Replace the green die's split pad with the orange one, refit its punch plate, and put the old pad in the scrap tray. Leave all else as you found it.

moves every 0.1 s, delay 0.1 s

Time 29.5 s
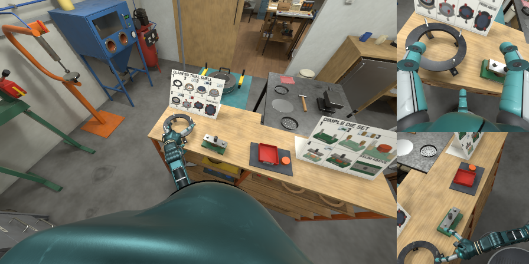C555 R473662361529556578586519454148t500416653i573542653m427542653e498647249

hold
R505500496498502502500t500506500i495497500m505497500
R512501490494506504500t500512500i490494500m510494500
R519501485491509506500t500511500i490494500m510494500
R524501484490511508500t500509500i491495500m509495500
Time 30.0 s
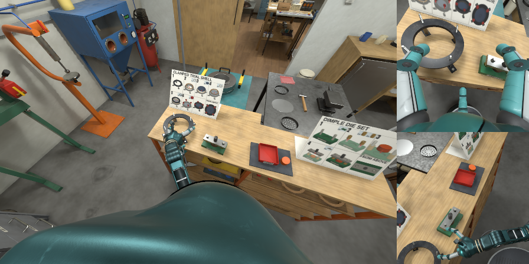C555 R476663358531562572583520448133t500425653i565538653m435538653e499647248

R526502485489512509500t500506500i491495500m509495500
R526502487489512509500t500505500i491495500m509495500
R526502490489512509500t500505500i491495500m509495500
R526502492489512510500t500507500i491495500m509495500
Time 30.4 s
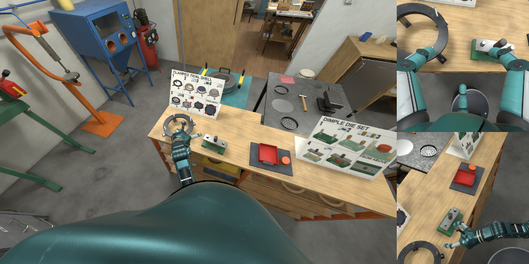C555 R487664352532576556570521432111t500433653i554531653m446531653e499647248

R527501495489513510500t500508500i490494500m510494500
R527502497490513509500t500508500i490494500m510494500
R527502500490513510500t500508500i490494500m510494500
R527502502490512510500t500508500i490494500m510494500
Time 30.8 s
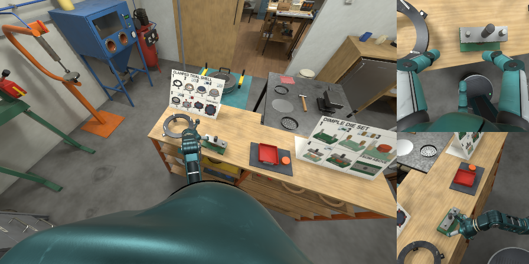C555 R499665349529588538553518417087t500443653i543525653m457525653e500646253

R527501506491512510500t500508500i489494500m511494500
R527502508491513510500t500509500i495497500m505497500
R528502510491513510500t500512500i495497500m505497500
R528502513491513510500t500512500
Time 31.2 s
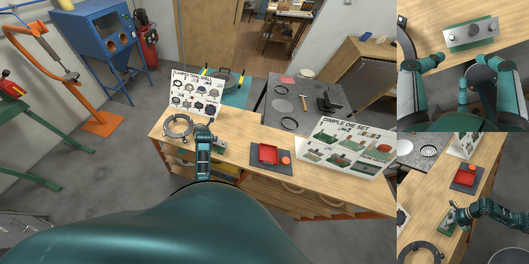C555 R510666351519596520533513407065t500454653i533519653m467519653e502644263

R528502516491513510500t500503499i495497499m505497499
R528501518492513510500t500510497i485491495m515491495
R526501519493512509500t500503499i498499499m502499499
R521501517494510508500t500509498i492496497m508496497
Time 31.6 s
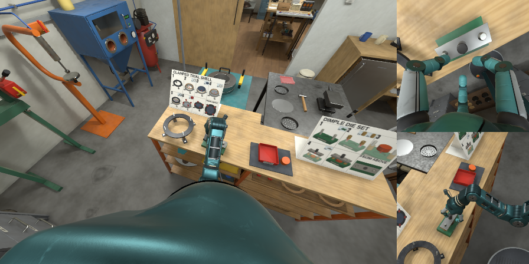C555 R522667357506600505513504401042t500465651i523513651m477513651e508639277

R514500512496506505500t500499501i507504502m493504502
R506500505499502502500
Ri507504502m493504502
Rt500499501
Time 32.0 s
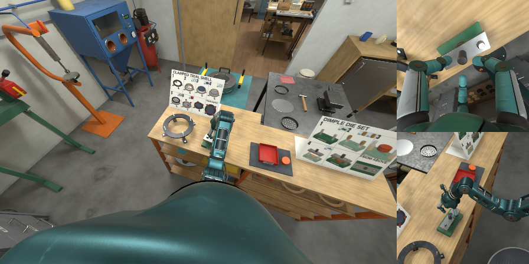C555 R527668361500600499506499400048t500466652i528516652m472516652e513634285

hold
hold
hold
R500515501t500504500i498499500m502499500
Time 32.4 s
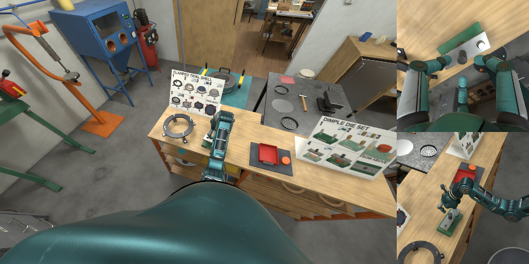C555 R527668361500600500506500400052t500466653i529517652m471517652e513634284

R500528501t500505500i496498500m504498500
R500529500t500505500
R500520500t500505500i496498500m504498500
R500511500t500505500i496498500m504498500
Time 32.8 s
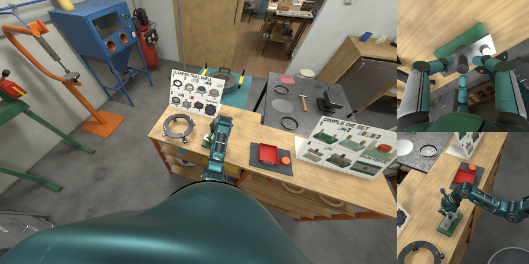C555 R527677362500600500506500400043t500471653i526515652m474515652e512636283

R500504500t500505500i496498500m504498500
Rt500505500i496498500m504498500
Rt500505500i496498500m504498500
Rt500505500i496498500m504498500
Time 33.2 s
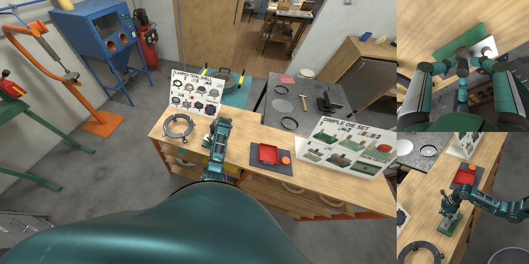C555 R527679362500600500506500400032t500477653i522513652m478513652e512636282

Rt500505500i496498500m504498500
Rt500505500i496498500m504498500
Rt500500499i496498500m504498500
Rt500499499i496498500m504498500
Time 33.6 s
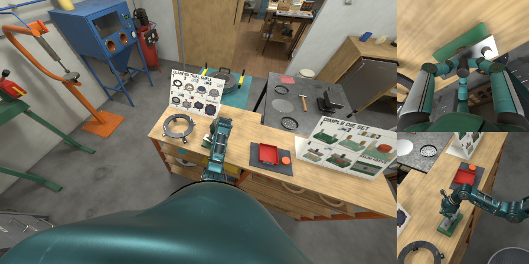C555 R527679362500600500506500400023t500481653i517510653m483510653e512636282

Rt500507498i495497498m505497498
Rt500517493i485491491m515491491
Rt500524488i475486483m525485483
Rt500525486i473484480m527484480
Ri474484481m527484481
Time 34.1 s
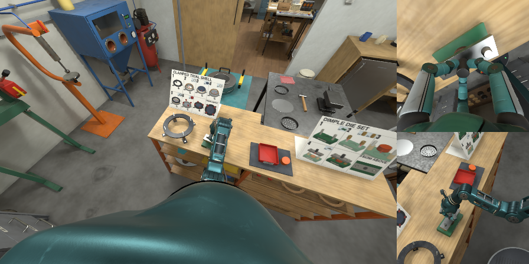C555 R527679362500600500506500400019t500483652i516509652m484509652e512636282

hold
R500499499500501500500
hold
hold
R500489499
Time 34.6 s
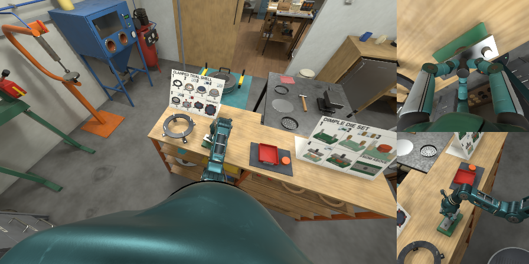C555 R527679362500600500505500400018t500483652i515509652m484509652e512636281

R500478499
R500468500
R501467502
R507473512
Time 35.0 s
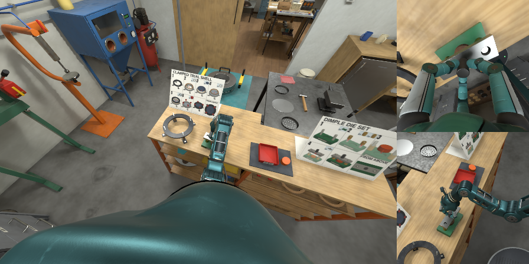C555 R527672361500600500505500400018t500483652i515509652m484509652e512635282

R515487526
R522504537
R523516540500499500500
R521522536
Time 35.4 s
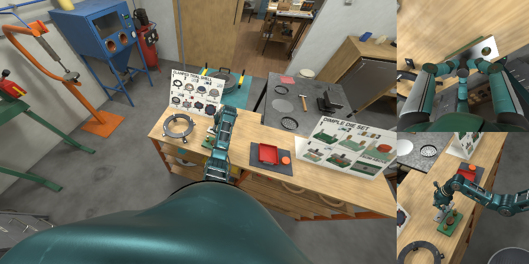C555 R534671373500600499505499400018t500483652i515509652m484509652e516628292

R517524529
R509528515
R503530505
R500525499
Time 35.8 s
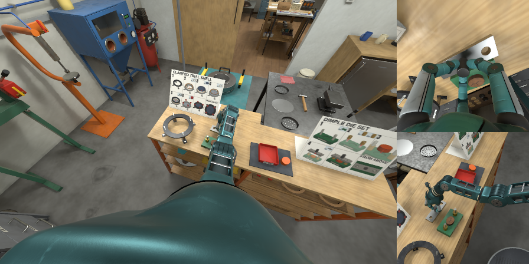C555 R540683384500600499506499400011t500487651i512507650m487507650e521616303

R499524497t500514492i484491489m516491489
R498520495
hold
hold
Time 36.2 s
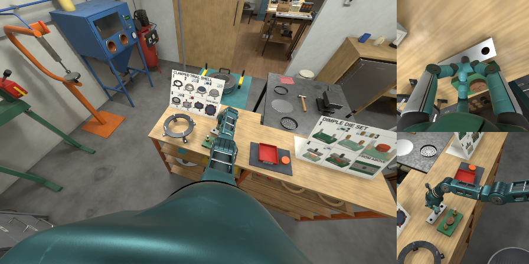C555 R541685387501600502506502400000t500494648i506503645m494503645e523613308

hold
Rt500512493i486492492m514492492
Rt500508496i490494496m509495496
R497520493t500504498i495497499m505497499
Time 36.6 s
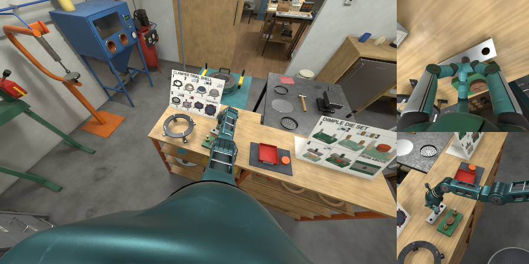C555 R541685387501600502506502400000t500493648i506503646m494503646e522613308

Rt500501500i500500502m500500502
Rt500498502i503502504m496502504
R497522493i504502504
R498512495498500500500t500491502i510506505m490506505
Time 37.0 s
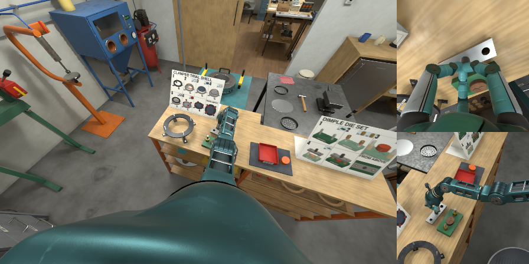C555 R541685387501600503506502400000t500491650i506503646m494503646e522613308

R499499498499500500500t500476503i523513507m476514507
R500487501t500466502i531518507m469518507
R500478500i529517504m470517504
R499481498t500485499i517510500
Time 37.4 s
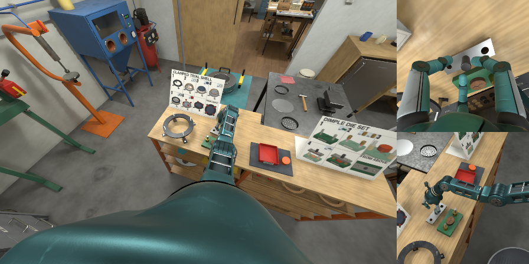C555 R541680386501600502506502400054t500462653i529517653m471517653e521615304

Rt500494499m492505499
R499499498500500500500m498501500
hold
hold
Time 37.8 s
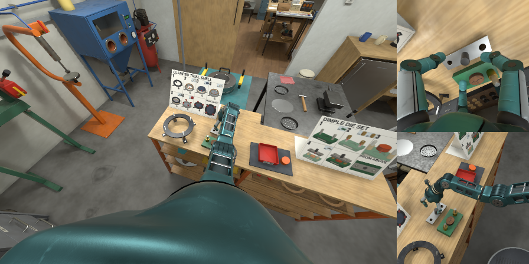C555 R540677386501600502506502400078t500453652i541524652m459524653e521616304

R501501501
hold
R498499496500498500500
R494499490500494500500
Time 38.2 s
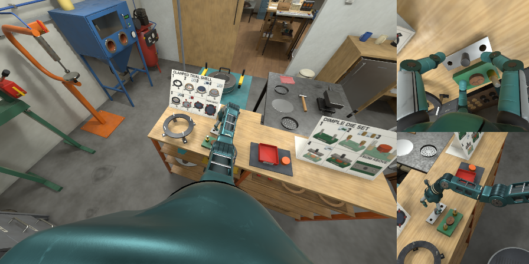C555 R541677386501600502506502400078t500453652i541524652m459524653e521616304

R490500483500489500500
R487500477499486500500
R486499475499484501500
R486499475499483501500
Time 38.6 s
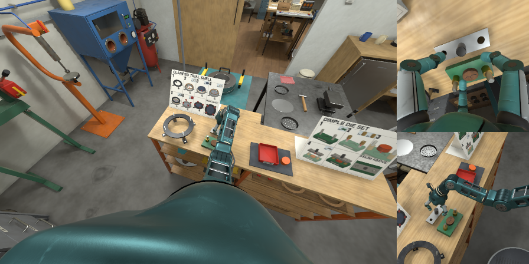C555 R536677378501600502523502403078t500453652i541524652m459524653e520623298

R486499474499484500500
R485499474498484500500
R486499477498485501500
R489499481499487501500
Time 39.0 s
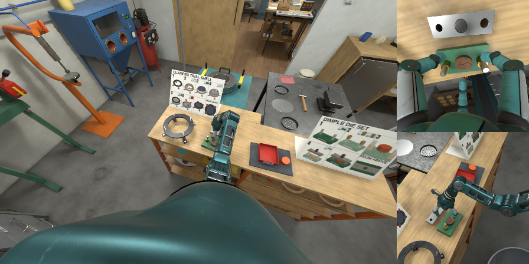C555 R530676367501600501546501411078t500453652i541524652m459524653e517630290

R493500486499491500500
hold
R499500499
hold
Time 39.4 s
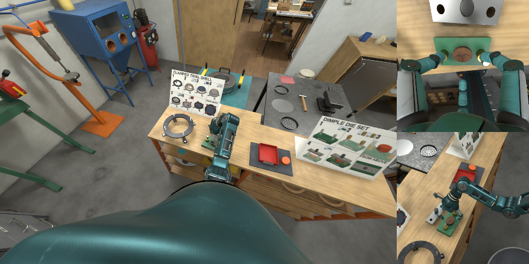C555 R527676362501600500555500417078t500453652i541524652m459524653e516633286

hold
hold
R500512500500500501500t500502500i498499500m502499499
R500524501t500505500i496498500m505497499
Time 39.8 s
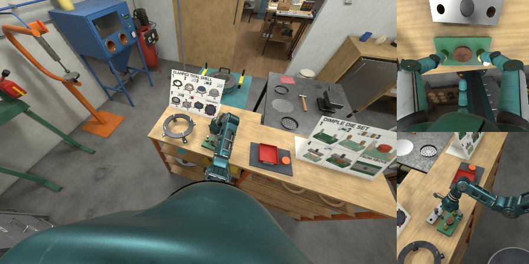C555 R527676362500600500555500416078t500453652i541524652m459524653e516633286

R500532500m504497500
R500533500t500505500i496498500m504498500
R500527500t500505500i496498500m504498500
R500517500t500505500i496498500m504498500
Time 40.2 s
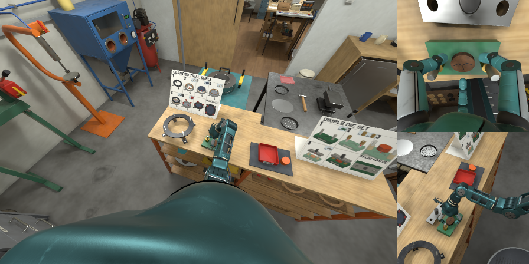C555 R527690362499600500555500416067t500459652i537522652m464521652e516633285

R500508500t500505500i496498500m504498500
Rt500505500i496498500m504498500
Rt500505500i496498500m504498500
Rt500505500i496498500m504498500
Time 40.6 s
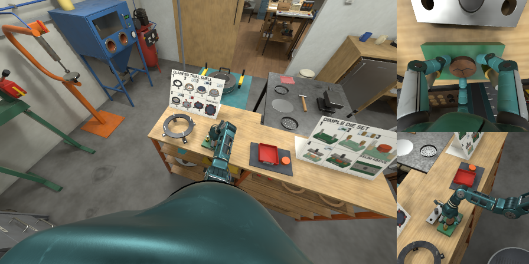C555 R527693362500600500555500416056t500465652i533519652m469518652e516633285

Rt500505500i496498500m504498500
Rt500505500i496498500m504498500
Rt500499500i496498500m501500500
Rt500499500i496498500m499500500
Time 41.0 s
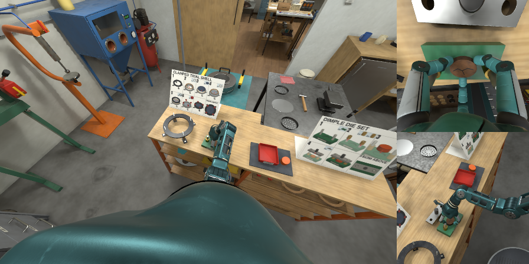C555 R527693362500600500555500416048t500469653i528516652m472516653e516634285

Rt500505499i496498499m505497499
Rt500514495i486492494m516491494
Rt500521491i477487488m525485488
Rt500523490i474485486m528484486
R500498500
R500487500t500521491
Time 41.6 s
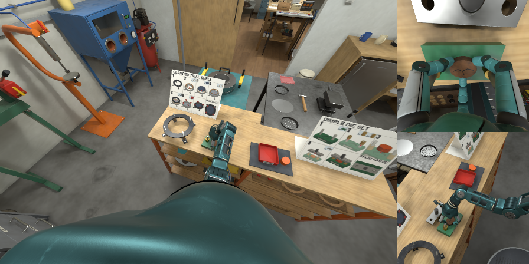C555 R527693362500600500555500416043t500471652i526515651m473516652e516634285

R500474500
R502466499m527485486
R504463498
R510462497500501500500
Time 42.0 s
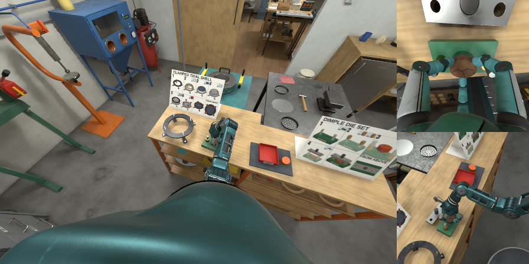C555 R527684362500600500555501416043t500471652i526515651m473516652e516633285

R517465496500503500500
R529477493499504500500
R539490490499505500500
R544505487499506501500
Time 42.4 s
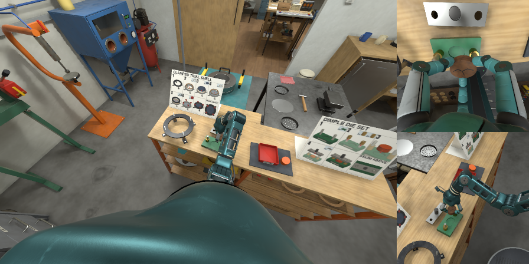C555 R535670360500600501552501415043t500472652i526515651m473516652e520632286

R544515487500507500500
R541522489500506500500
R537527490500505500500
R530532492500504500500i474486487m528485486
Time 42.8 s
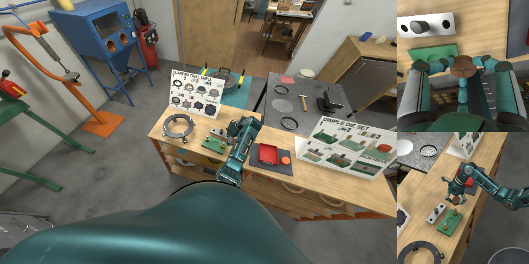C555 R553675355499600500544501410043t500472652i526515651m473516652e528631284

R521536494500503499500i474486487m528485486
R512537497500502499500i474486488m528486486
R505535498i474486488m528486486
R501525499i474486488m528486486
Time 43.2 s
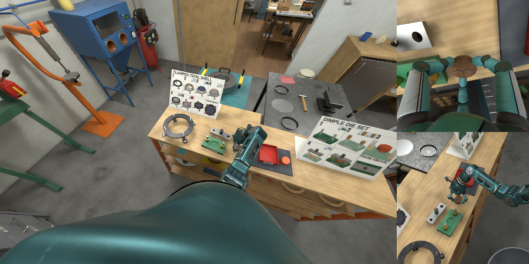C555 R563690352499600500540500408043t500471652i526515651m473516652e532630283

R500514500i474486487m528486486
R500505500i474487487m528486486
R500501500i474487487m528486486
Ri474487487m528486486
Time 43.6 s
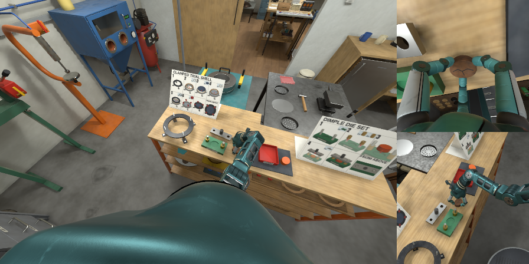C555 R563697352499600500539500408043t500471652i526515652m473516652e533629283

Ri474487487m528486486
Rt500516494i480490491m522489490
Rt500506499i493496498m508496498
Rt500499500i501500500m499500500
Rt500499500
Rt500498500i501501500m499501500
Rt500498500i501501500m499501500
Rt500495500i504502500m496502500
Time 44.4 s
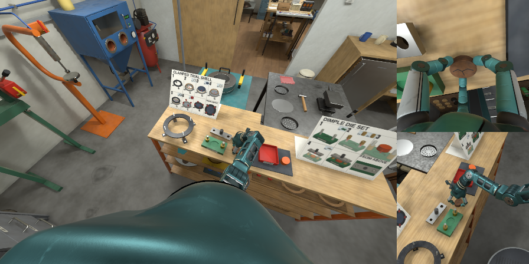C555 R563697352499600500539500408048t500469652i528516652m471517652e532629283

Rt500495500i504502500
Rm498501500
Rt500498500
hold
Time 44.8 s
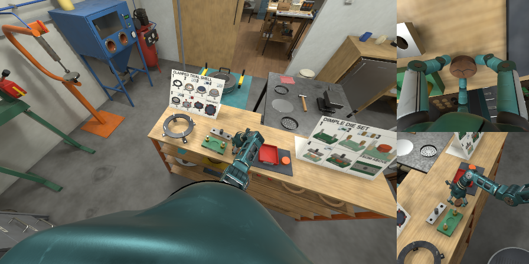C555 R563697352499600500539500408057t500463652i532518652m468519652e532629283

hold
R499488502t500496500i503502500m497502500
R496477506500502500500
R491472516500504500500
R486474526500506500500
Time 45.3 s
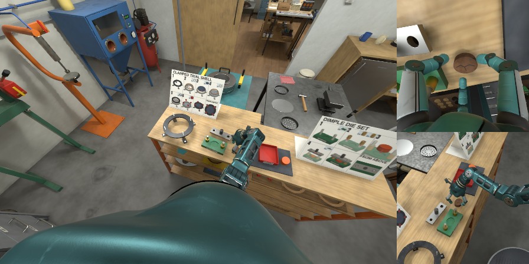C555 R562691354499600500537500407063t500460652i534520652m465520652e532630283

R482477533500508500500
R480480534500509500500
R483484530500508500500
R487488523500506499500
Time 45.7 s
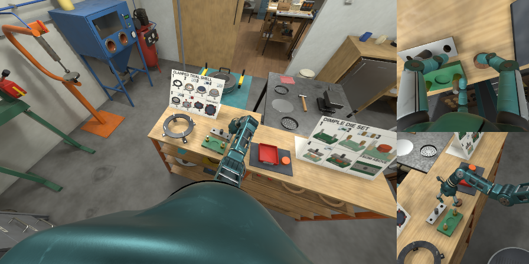C555 R555682368499600500527500404065t500459652i535520652m465520652e529625291

R493493512
hold
hold
hold
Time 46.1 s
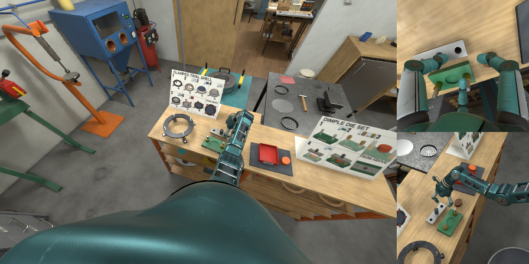C555 R552679372500600500523500403065t500459652i535520652m465520652e528622295

B500500499
B502500493
B504500481
R501500500 B507500466
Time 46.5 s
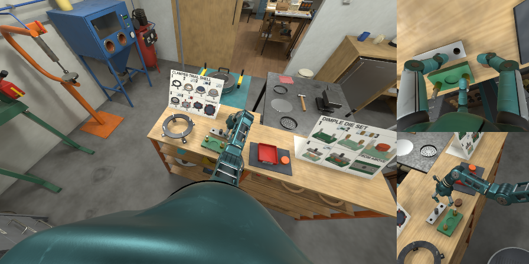C555 R552679372500600500523500403065t500459652i535520652m465520652e527622296

B510500453
R503500500 B513499443
B515499434
B516499429
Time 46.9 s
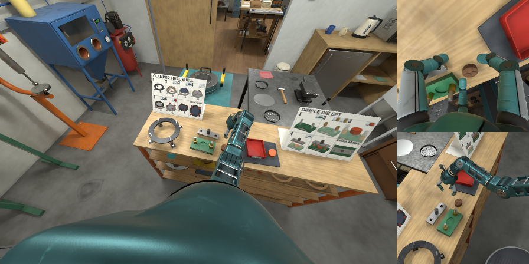C555 R553679372500600500523500403065t500459652i535520652m465520652e526622295

B517499426
B517499425
R501500500 B516499427
B515499432
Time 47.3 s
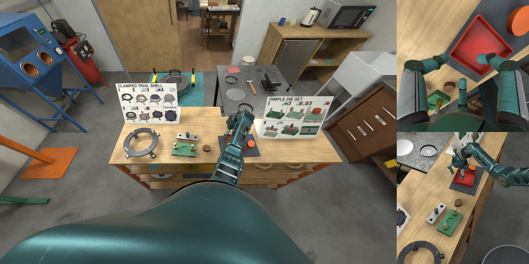C555 R553679372500600500523500403065t500459652i535520652m465520652e526622295

B513499440
R499500499 B511499450
B509499462
R498499500 B506500475
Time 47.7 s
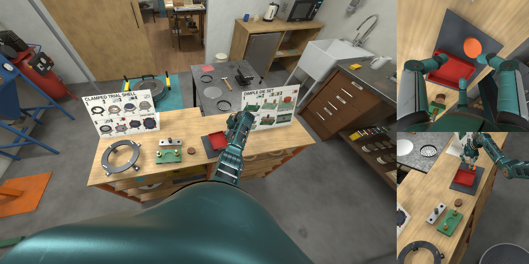C555 R553679372500600500523500403065t500459652i535520652m465520652e527622295

B503500488
R497499500
hold
hold
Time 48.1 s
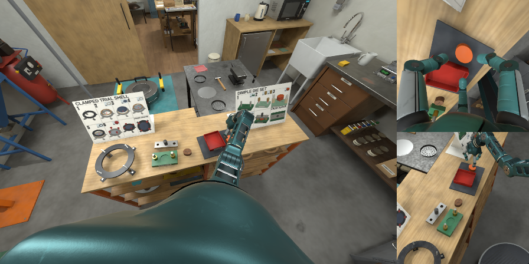C555 R552679372500600500523500403065t500459652i535520652m465520652e528622295

hold
hold
R503511500500499500500t500501500i499500500m501499500
R505521499500498500500t500503499i496498499m504498499
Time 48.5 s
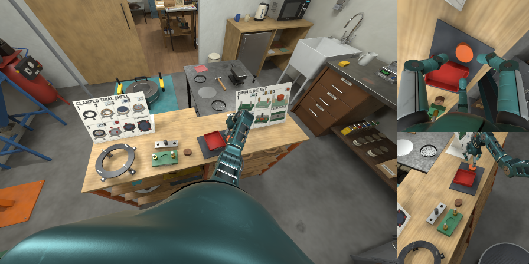C555 R552680372500600500523500403065t500459652i535520652m465520652e528622295

R505524498500498500500t500502500i499500500m501499500
R503522499t500504499i495497499m505497499
R501519500t500500501i501501501m499501501
R500514500
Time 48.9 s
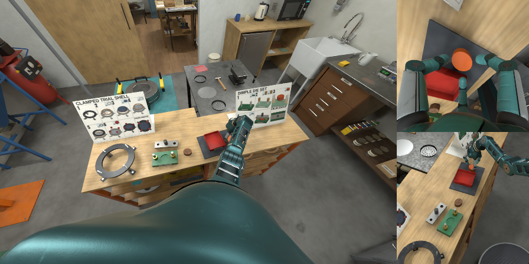C555 R554690372500600500525500403057t500462652i532518652m468518652e529621296

R500512500
R500511500t500499500
R500507500
hold
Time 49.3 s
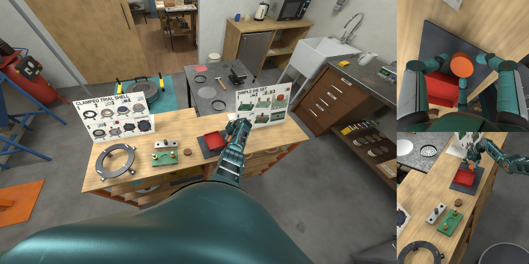C555 R554694372500600500525500403060t500461653i534519653m468519653e530619298

hold
Rt500503500i497498500m502499500
Rt500505500i495497500m504498500
Rt500505500m504498500
Rt500505500i495497500m504498500
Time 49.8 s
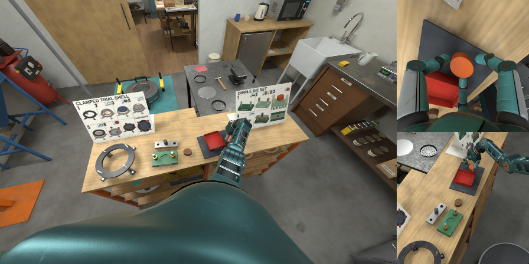C555 R554694372500600500525500403056t500463653i531518653m469518652e530619298

Rt500501500i495497500m499500500
Ri495497500m499500500
Ri498499500
Rt500509497i490494496m511494497
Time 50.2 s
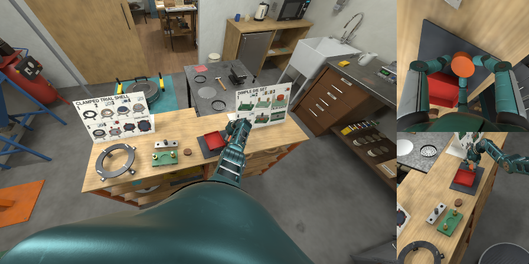C555 R554694372500600500525500403049t500466653i526515653m471517652e530619298

Rt500518494i480489490m521488491
Rt500523491i473485485m528484486
Rm526485487
hold
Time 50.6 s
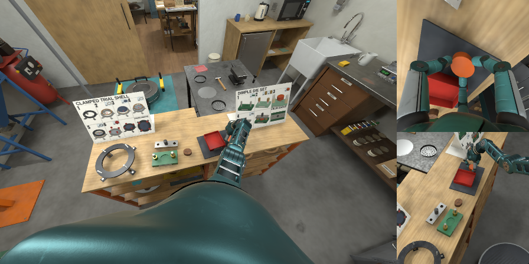C555 R554695372500600500525500403044t500468652i525514652m473515652e530619298

hold
R497486500500499500500
R493473500500496500500
R482471499501491500500
R470477498500485500500
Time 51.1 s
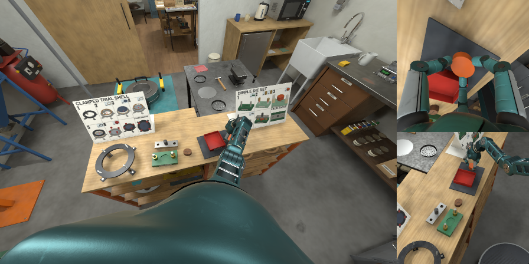C555 R553689371500600500528500404044t500469652i525514652m474515652e529621296

R464484498500482500500
R463488499500481500500
R464490499499481500500
R465490498499481500500
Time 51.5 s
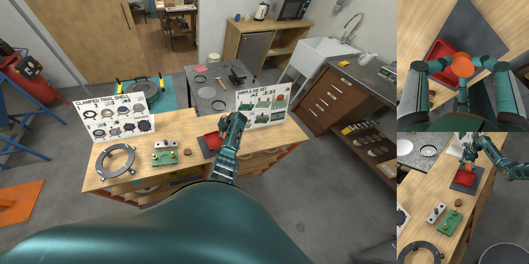C555 R539681371500600501550501414044t500469652i525514652m474515652e523625294

R465490498500481501500
R465490498500481501500
R465489498500482500500
R465489498500482500500
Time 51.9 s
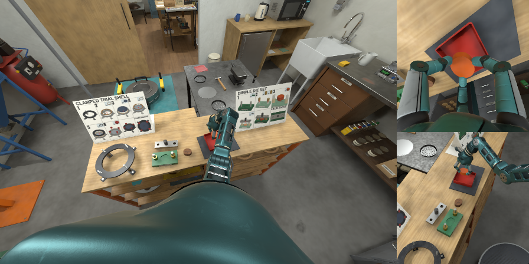C555 R523677370500600500573500431044t500469652i525514652m474515652e518626295

R464490498499481501500
R464490498499481501500
R464490498500481500500
R463490497500482500500
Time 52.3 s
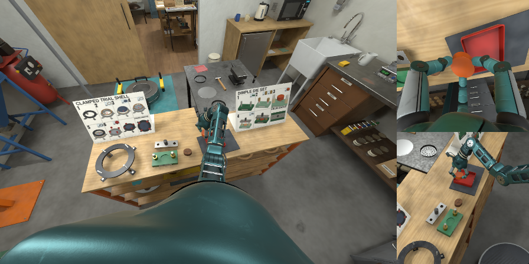C555 R508673369500600500589500454044t500469652i525514652m474515652e512625297

R462489497500482500500
R461489497500481500500
R458488497500481501500
R456489495499482501500
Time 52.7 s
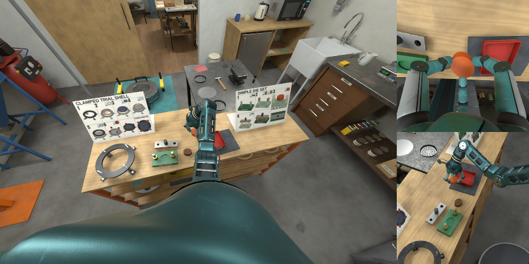C555 R492668368501600501598500481044t500469652i525514652m474515652e505624300

R456494488499482500500
R458500480500481500500i475485486m526486487
R460505474500481500500i475485486m526487487
R463508471499482500500i475485486m526487487
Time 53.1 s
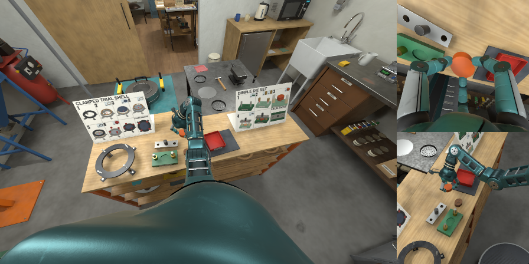C555 R473666363500600500600500509044t500469652i525514652m474515651e496623300

R465511469499482500500i475485486m526487487
R467513468499481500500i475485486m526487487
R467513467499481500500i475485486m526487487
R468513467499482500500i475485486m526487487
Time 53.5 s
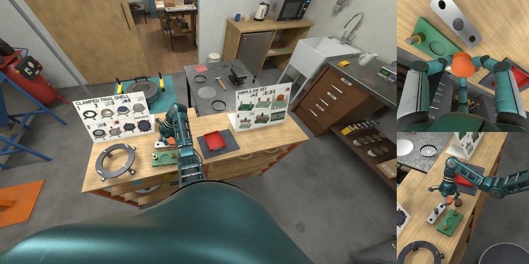C555 R457670350501600500593499536044t500469652i525514652m474515651e489627294

R473513471500484500500i475485486m526487487
R480512477500488500500i475485486m526487487
R489507487499493500500i475485486m526487487
Ri475485486m526487487
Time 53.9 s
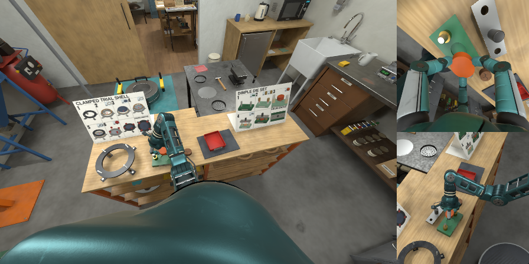C555 R446676338501600500582499557044t500469652i525514652m474515651e484631288

Ri475485486m526487487
Ri475485486m526487487
R500499500i475485486m527487487
Ri475485486m527487487
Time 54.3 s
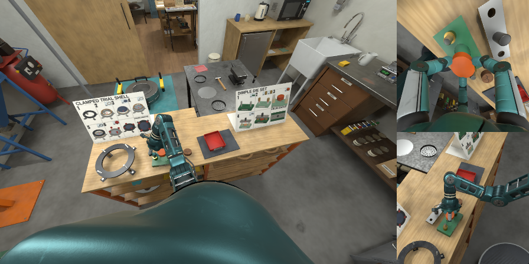C555 R445676336501600499581499559044t500469652i525514652m474515651e483631287

Ri475485486m527487487
Ri475485486m527487487
Ri475485486m527487487
Ri475485487m527487487
R500502500i475484487m527487487
R500512500501500501500i475484487m527487487
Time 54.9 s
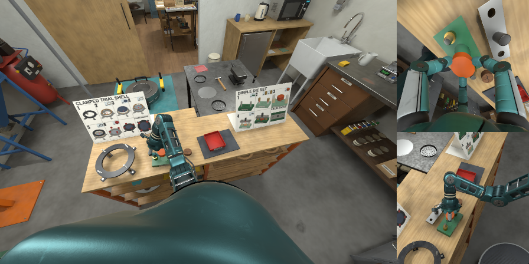C555 R445676337501600499581500559044t500469652i525514652m474515651e483631287

R501523499i475484487m527487487
R501530499i475484487m527487487
R500530500i475484487m527487487
R500522500i475484487m527488487
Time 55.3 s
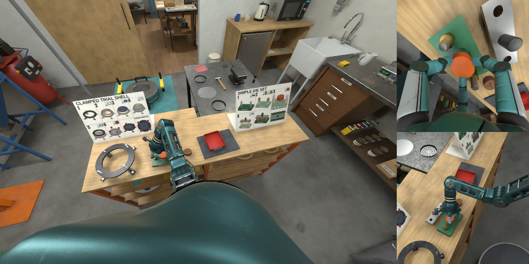C555 R445686337501600500581500559044t500469652i525514652m474515651e483632286

R500513500501501501500i475484487m527488487
R500508500i475484487m527488487
R500507500i476485487m527487487
R500507500i476484487m527488487
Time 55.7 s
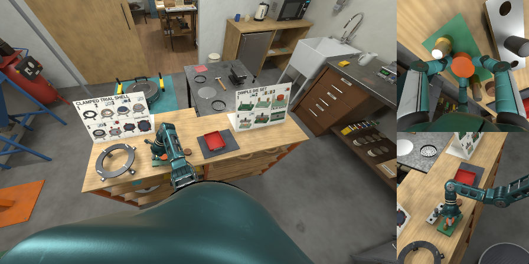C555 R445692337500600501582500558044t500469652i525514652m474515651e484633286

Ri475484486m527488487
Ri475484486m527488487
Ri475484486m527488487
Rt500516494i481488491m521491491
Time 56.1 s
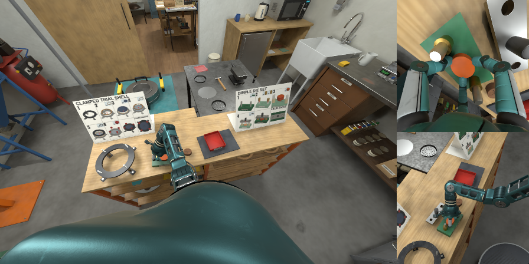C555 R445693336500600500582500558044t500469652i525514652m474515651e484633285

Rt500506499i493496498m507497498
Rt500499500i501500500m499500500
Rt500499500
Rt500498500i501501500m499501500
Rt500498500i501501500m499501500
Rt500497500i503502500m497502500
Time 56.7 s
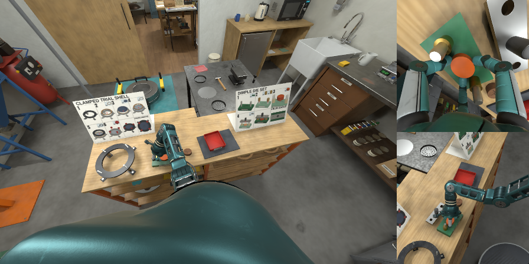C555 R445693336500600501582500558048t500466652i527515652m471516652e484633285

hold
Rt500499500i504502500
Ri503502500
hold
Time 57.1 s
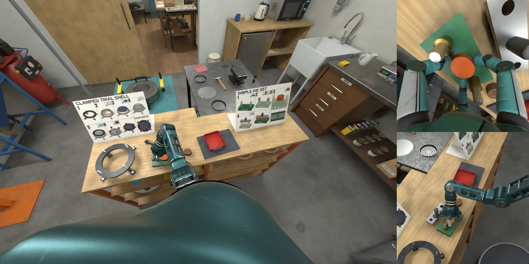C555 R445693336500600500582500558055t500463652i530517652m469518652e484633285

Rt500499500
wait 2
R500485500t500504500i497498500m503498501
R500470501t500505499i493496498m506497499
R500465507500504500500t500501500i499499500m501500500
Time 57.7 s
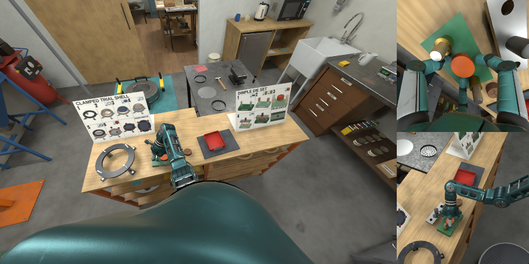C555 R445691336500600500582500558056t500463652i531518652m469518652e484633285

R500470514499509500500t500502499i497498499m503498499
R499483521499514500500t500509498i489494497m511493497
R498496526500518500500t500501500i499499500m501499500
R498502527500520500500t500506499i493496498m508496498
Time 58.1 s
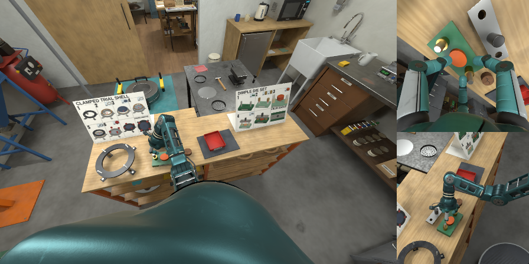C555 R444679342499600500588500548043t500469651i525515651m475515651e483630289

R498502527500520500500t500496502i506504502m494504502
R499503527501519500500
R499503527501519500500
R499502524501517500500
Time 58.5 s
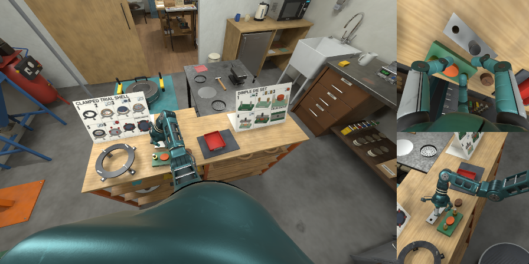C555 R444680354500600500598500520043t500469652i526515652m474515652e483625295

R499501520501513500500
R499501511501507500500
hold
hold
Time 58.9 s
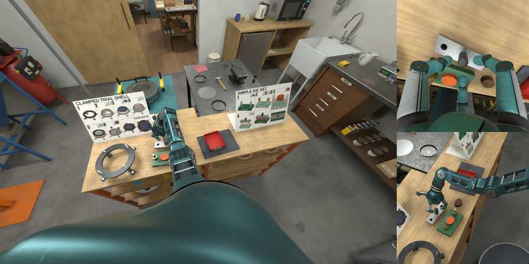C555 R443680362500600500600500501048t500468653i528516652m472516652e482621299

hold
hold
hold
R501514500t500503500i498499500m502499500
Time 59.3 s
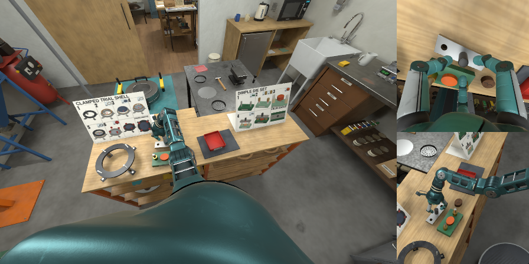C555 R443680362500600501600500501048t500468653i528516652m472516652e482621299

R502527500499500500500t500505500i496498500m504498500
R502528499t500506500
R500519500t500505500i496498500m504498500
R500510500t500505500i496498500m504498500
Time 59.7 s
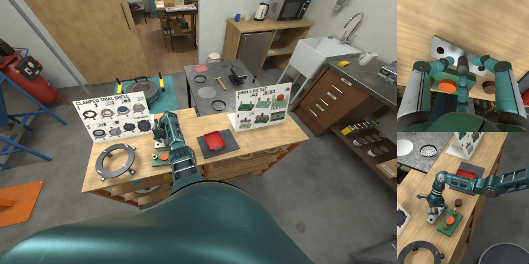C555 R444689362500600499600500501041t500472653i525514652m475515652e482620300

R500503500t500505500i496498500m504498500
Rt500505500i496498500m504498500
Rt500505500i496498500m504498500
Rt500505500i496498500m504498500
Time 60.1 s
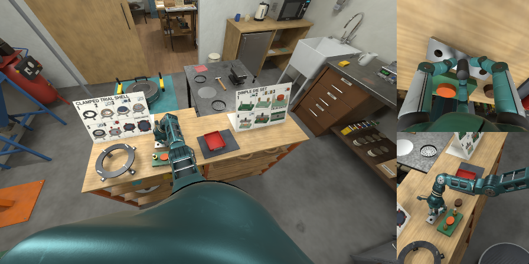C555 R444692362500600500600500501030t500479653i521512652m479512652e482620301

Rt500501499i496498500m504498500
Rt500500499i496498500m504498500
Ri501500500m504498500
Rt500501499i499499499m501499499
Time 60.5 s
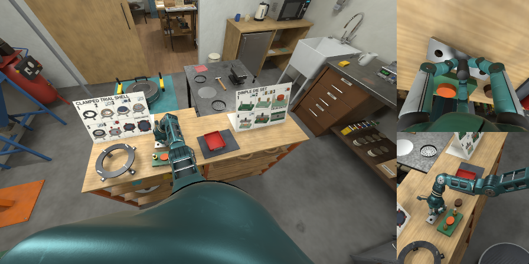C555 R444692362500600500600500501023t500480652i517510653m483510653e482620301

Rt500510496i488493494m511494494
Rt500517492i479488488m519489488
Rt500517492
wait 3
Ri481488488
hold
hold
R500498500
hold
R500495500t500517492i480487488m519488488
R500491500t500516492i481488489m518489489
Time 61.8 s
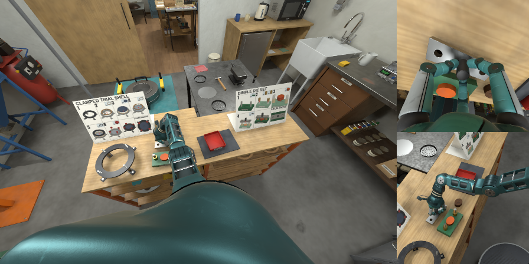C555 R444692361500600500600500501019t500482652i516509652m485509652e482620300

R500489501t500518491i478486486m521488487
R500489501t500521489i476485483m523486484
Rt500523488i473483481m526485482
R500491500i474483481
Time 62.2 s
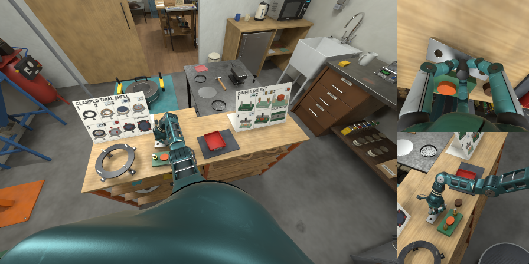C555 R444690361500600500600500501019t500482652i516509652m485508651e482620299

R500492500i474483481
Rt500522487i474483481
hold
Ri474483481m525485482
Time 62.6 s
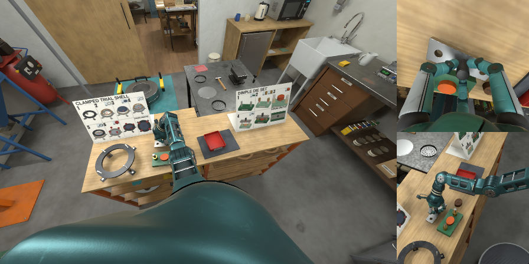C555 R444689361500600500600500501018t500482652i516509652m485508651e482620299

Ri474483481m525485482
R500488499i474483481m525485482
R501475497i474483481m525485482
R501464490i474483481m525485482
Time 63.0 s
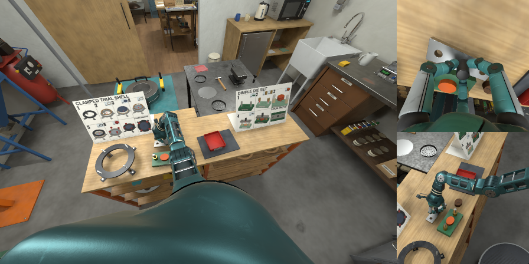C555 R444686361500600500600500501018t500482652i516509652m485508651e482621299

R502461477500499501500i474483481m525485482
R502464464500498501500i474483481m525485482
R502469454500498500500i474483481m525485482
R502478453500498499500i474483481m525485482
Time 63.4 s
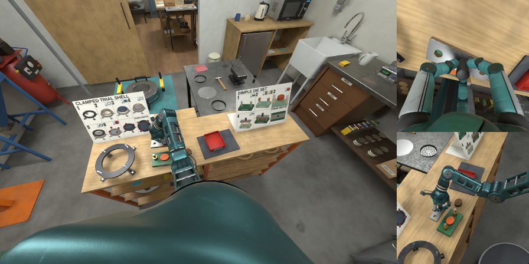C555 R445672350499600500600501502018t500482652i516509652m485508651e484628291

R502488460500498500500i474483481m525485482
R501495474500498500500i474483481m525485482
R500498489i474483481m525485482
R500498498i474483481
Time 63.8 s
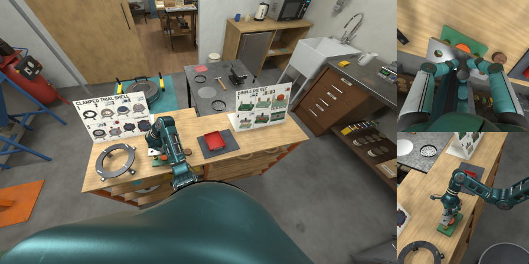C555 R445668337500600501600500505018t500482652i516509652m485508651e486636281

Ri474483481
Ri474483481
Ri474483481
Ri474483481m525485483
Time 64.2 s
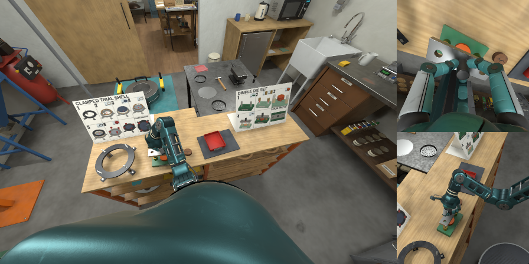C555 R445669336500600501600500505018t500482652i516509652m485508651e486636280

Ri474482481m525485483
Ri474482481m525484483
Ri474482480m525484482
Ri474482481m525484482
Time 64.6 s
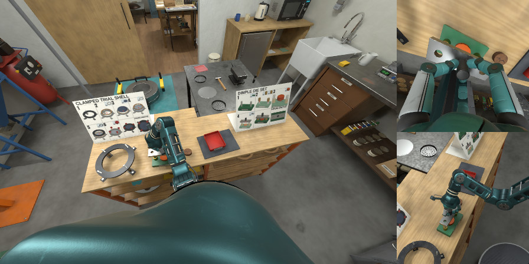C555 R445669336500600501600500505018t500482652i516509652m485508652e486636280

R500500499i474482481m525484482
R500506498i474482480m525484482
R501510498501501500500i474482480m525484482
R501509498i474482480m525484482
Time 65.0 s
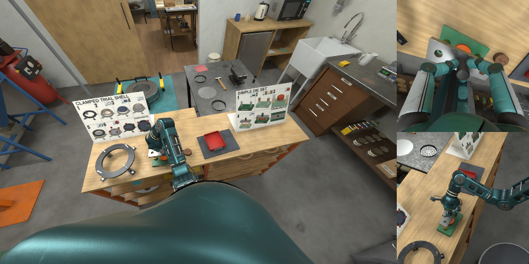C555 R445672336500600501600500505018t500482652i515509652m485508652e486636279

R500509499i474482480m525484482
R500513499i474482480m525484482
R500514499i474482480m525484482
R500511500i474482480m525484482
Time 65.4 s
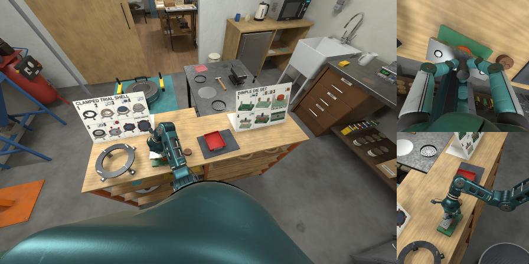C555 R445678336500600501600500504018t500482652i516509652m485508652e487637277

R500505500i474482480m525484482
R501500500i474482480m525484482
Ri474482481m525484482
Ri474482481m525484482
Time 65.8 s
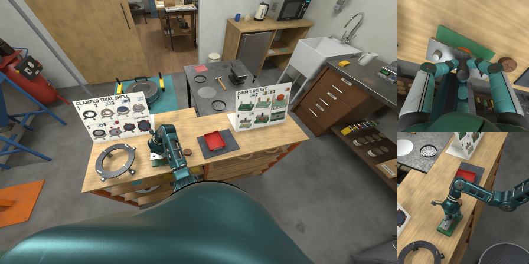C555 R445681336500600502600500504018t500482652i515509652m485508652e487638277

Ri474482481m525484483
R500501500t500512495i486490492m513491493
Rt500499500i499500500m501500500
Ri501500500m499500500
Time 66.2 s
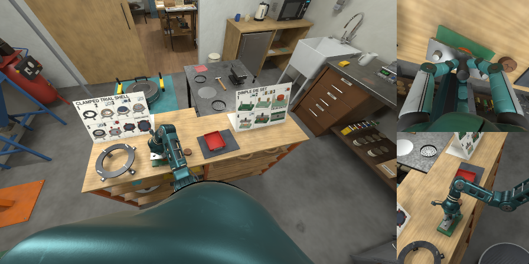C555 R445681336500600502600500504019t500482652i516509652m485509652e487638277

R500501500t500499500i501501500m499501500
Rt500499499i501501499m499501499
Rt500498499i502501499m498501499
Rt500494500i505503500m494503500
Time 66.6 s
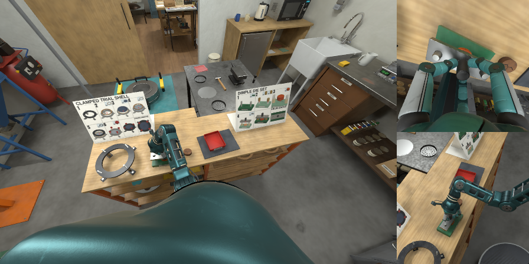C555 R445681336500600502600500504024t500479652i518510652m483510652e487638277

hold
hold
hold
hold
hold
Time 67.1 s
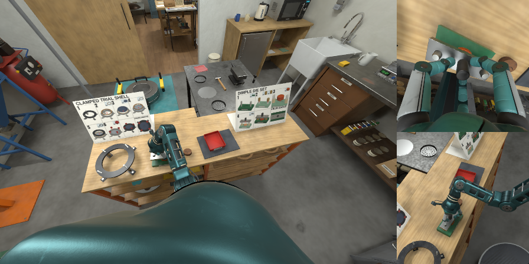C555 R445681336500600502600500504036t500474652i522513652m477513652e487638277

R500487500t500494500i506503500m495503500
R502474500t500488500i510506500m490506500
R510469503500503500500t500484500i514508500m486508500
R521474507499507500500t500485500i514508500m486508500
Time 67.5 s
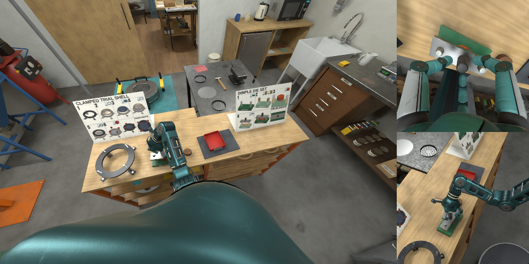C555 R445674337500600502600500504051t500465652i529517652m471517652e487637278

R534488512499512500500
R542503515499514500500
R546511515499515500500
R546514515500516500500
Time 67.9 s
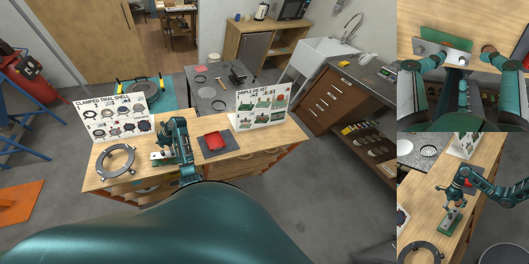C555 R461671342499600501599501486077t500453652i540523652m460523652e492637279

R545516515500516500500
R541518514500514499500
R527523509500509499500
R511526504500504500500
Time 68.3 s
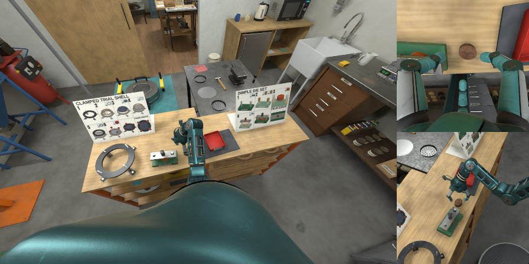C555 R479678348499600500594501465077t500453652i541523652m459523652e499638278

R503517501
R500506500
hold
hold
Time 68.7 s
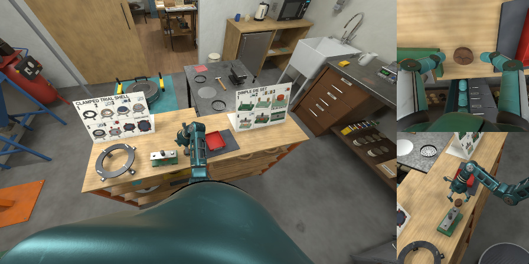C555 R480684348499600500593501463077t500453652i541523652m459523652e500639277

hold
R500509500500500499500t500505500i496498500m504498500
R500519500
R500524500t500505500i496498500m504498500
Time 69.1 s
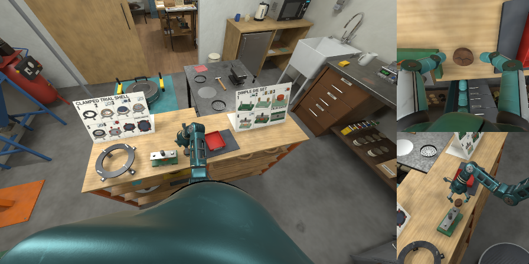C555 R480687348500600500593500463073t500455652i539523652m461523652e500639277

R501524500t500505500i496498500m504498500
R501520500t500505500i496498500m504498500
R500513500t500505500i496498500m504498500
R500506500t500505500i496498500m504498500
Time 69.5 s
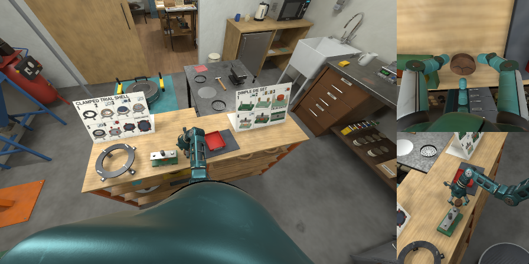C555 R481696348500600500593500463062t500462652i535520652m465520652e500640276

Rt500505500i496498500m504498500
Rt500505500i496498500m504498500
Rt500505500i496498500m504498500
Rt500505500i496498500m504498500
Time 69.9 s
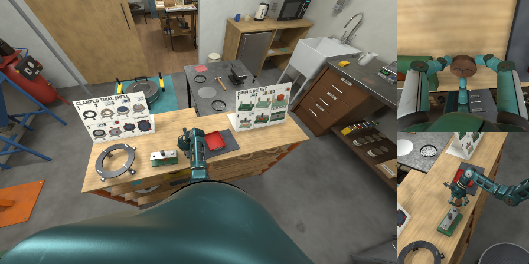C555 R480697348500600500593500463051t500468652i530517652m470517652e500640276

Rt500505500i496498500m504498500
Rt500499500i496498500m499500500
Rt500504498i495497498m506497498
Rt500513495i485491494m516491494
Rt500521491i476486488m526485487
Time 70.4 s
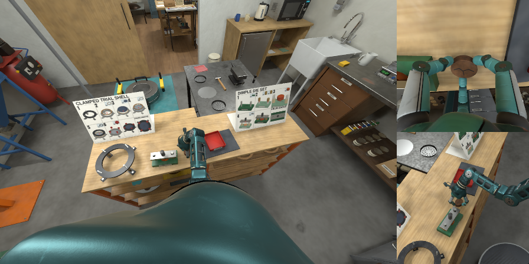C555 R480697348500600500593500463047t500470652i527516653m471517652e500640276

Rt500521491i475485487m528484486
hold
R501498500
R507488503
R515479507
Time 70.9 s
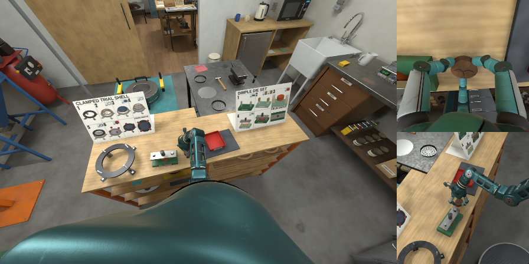C555 R481697348500600500593500463043t500473651i525515652m472516652e500640276

R529479514
R542483519
R548486522
R547487522
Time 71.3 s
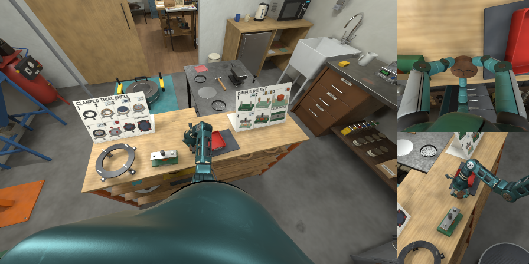C555 R492689354500600500593500463043t500473651i525515652m472516652e505637281

R547487521
R547488521
R546493521
R543502520
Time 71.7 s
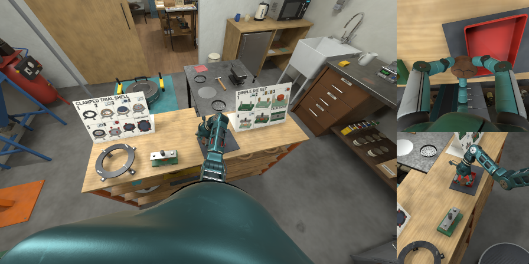C555 R513684363500600500593500463043t500473651i525515651m472516652e514629292

R530517514
R517528508
R507525502
R501515500i475487488m527483486
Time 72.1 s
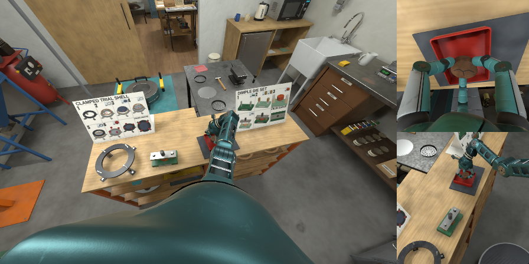C555 R526690369500600500593500463043t500473651i525515651m472516652e522619301

R499507499i475487488m527483486
Ri475487488m527483486
Ri475488488m527483486
Ri475488488m527483486
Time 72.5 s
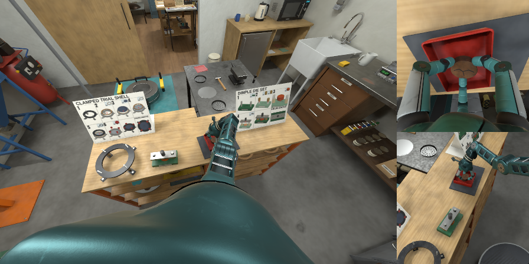C555 R527694369500600500593500463043t500473651i525515652m472516652e523617303

Ri475488488m527483486
Ri475488488m527483486
R499501500i475488488m527483486
Ri475488488m527483486
Ri475488488m527483486
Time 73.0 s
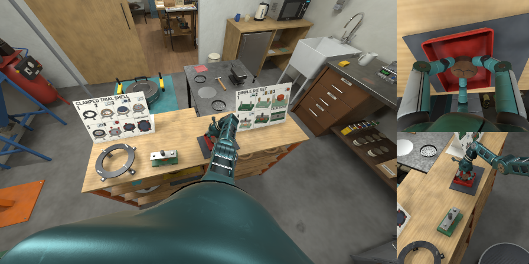C555 R527694369500600500593500463043t500473651i525515652m472516652e523617303

Ri475488488m527483486
Ri475488488m527483486
Ri475488488m527483486
Rt500510496i487494495m515491494
Rt500499500i499500500m501500500
Ri501500500m499500500
Rt500499500i501501500m499501500
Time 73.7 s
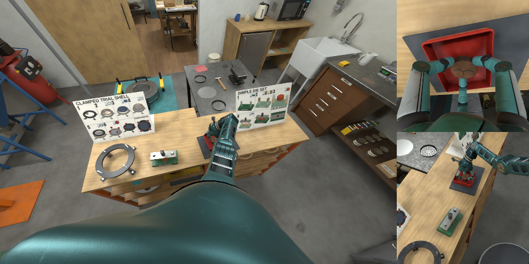C555 R527694369500600500593500463045t500471652i527515652m471517652e523617303

Rt500499500i501501500m499501500
Rt500498500i502501500m498501500
Rt500493500i504503500m496502500
hold
Rm499500500
hold
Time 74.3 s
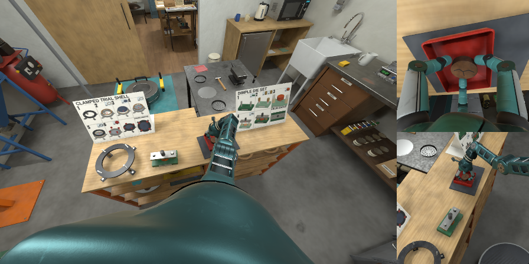C555 R526694369500600500593500463056t500465652i531518652m467519652e523617303

hold
hold
R500483501
R500467500501500500500
R499461496504500499500t500499500
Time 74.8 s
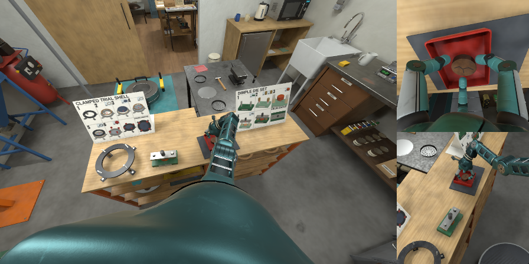C555 R527689369500600501593500463058t500463652i532518652m467519652e522618302

R498462491507500499500
R497464487511500498500
R497470482514500497500
R496477479517500497500
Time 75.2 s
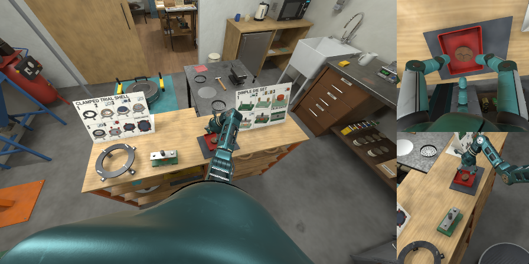C555 R526673366503599514593502463058t500462652i532518652m467519652e520628292

R496482479518500497500
R496486480518500496500
R496490480518500496500
R497492481518500497500
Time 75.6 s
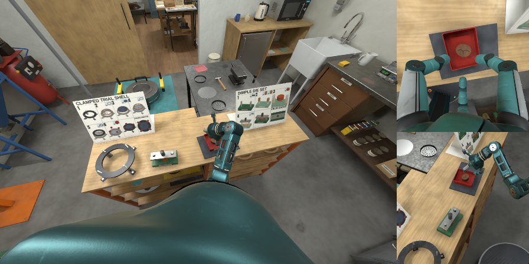C555 R524666358508592540593507465058t500462652i532518652m467519652e515639275

R497493483515500498500
R498494488510500498500
R499497495505500499500
hold
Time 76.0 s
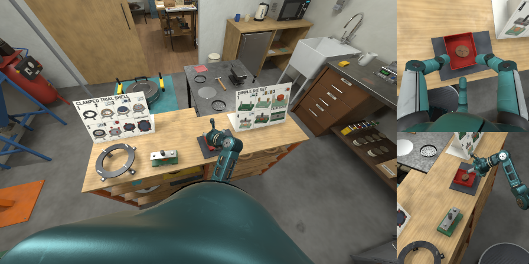C555 R523663352511582556594511466058t500462652i532518652m467519652e510645260

hold
hold
hold
hold
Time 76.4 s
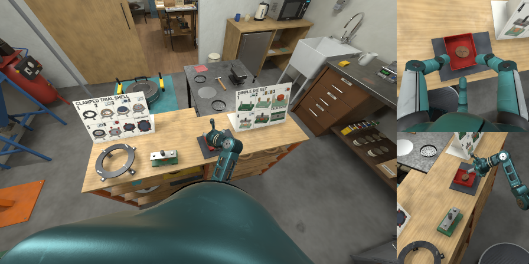C555 R523663352511582557594511466058t500462652i532518652m467519652e509645258

hold
hold
hold
hold
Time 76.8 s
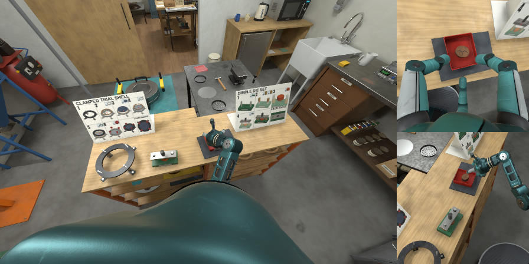C555 R523663352511582557594511466058t500462652i532518652m467519652e509645259

hold
hold
hold
hold
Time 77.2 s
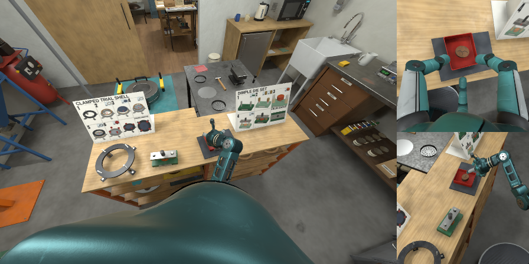C555 R523663352511582557594511466058t500462652i532518652m467519652e509645259

done
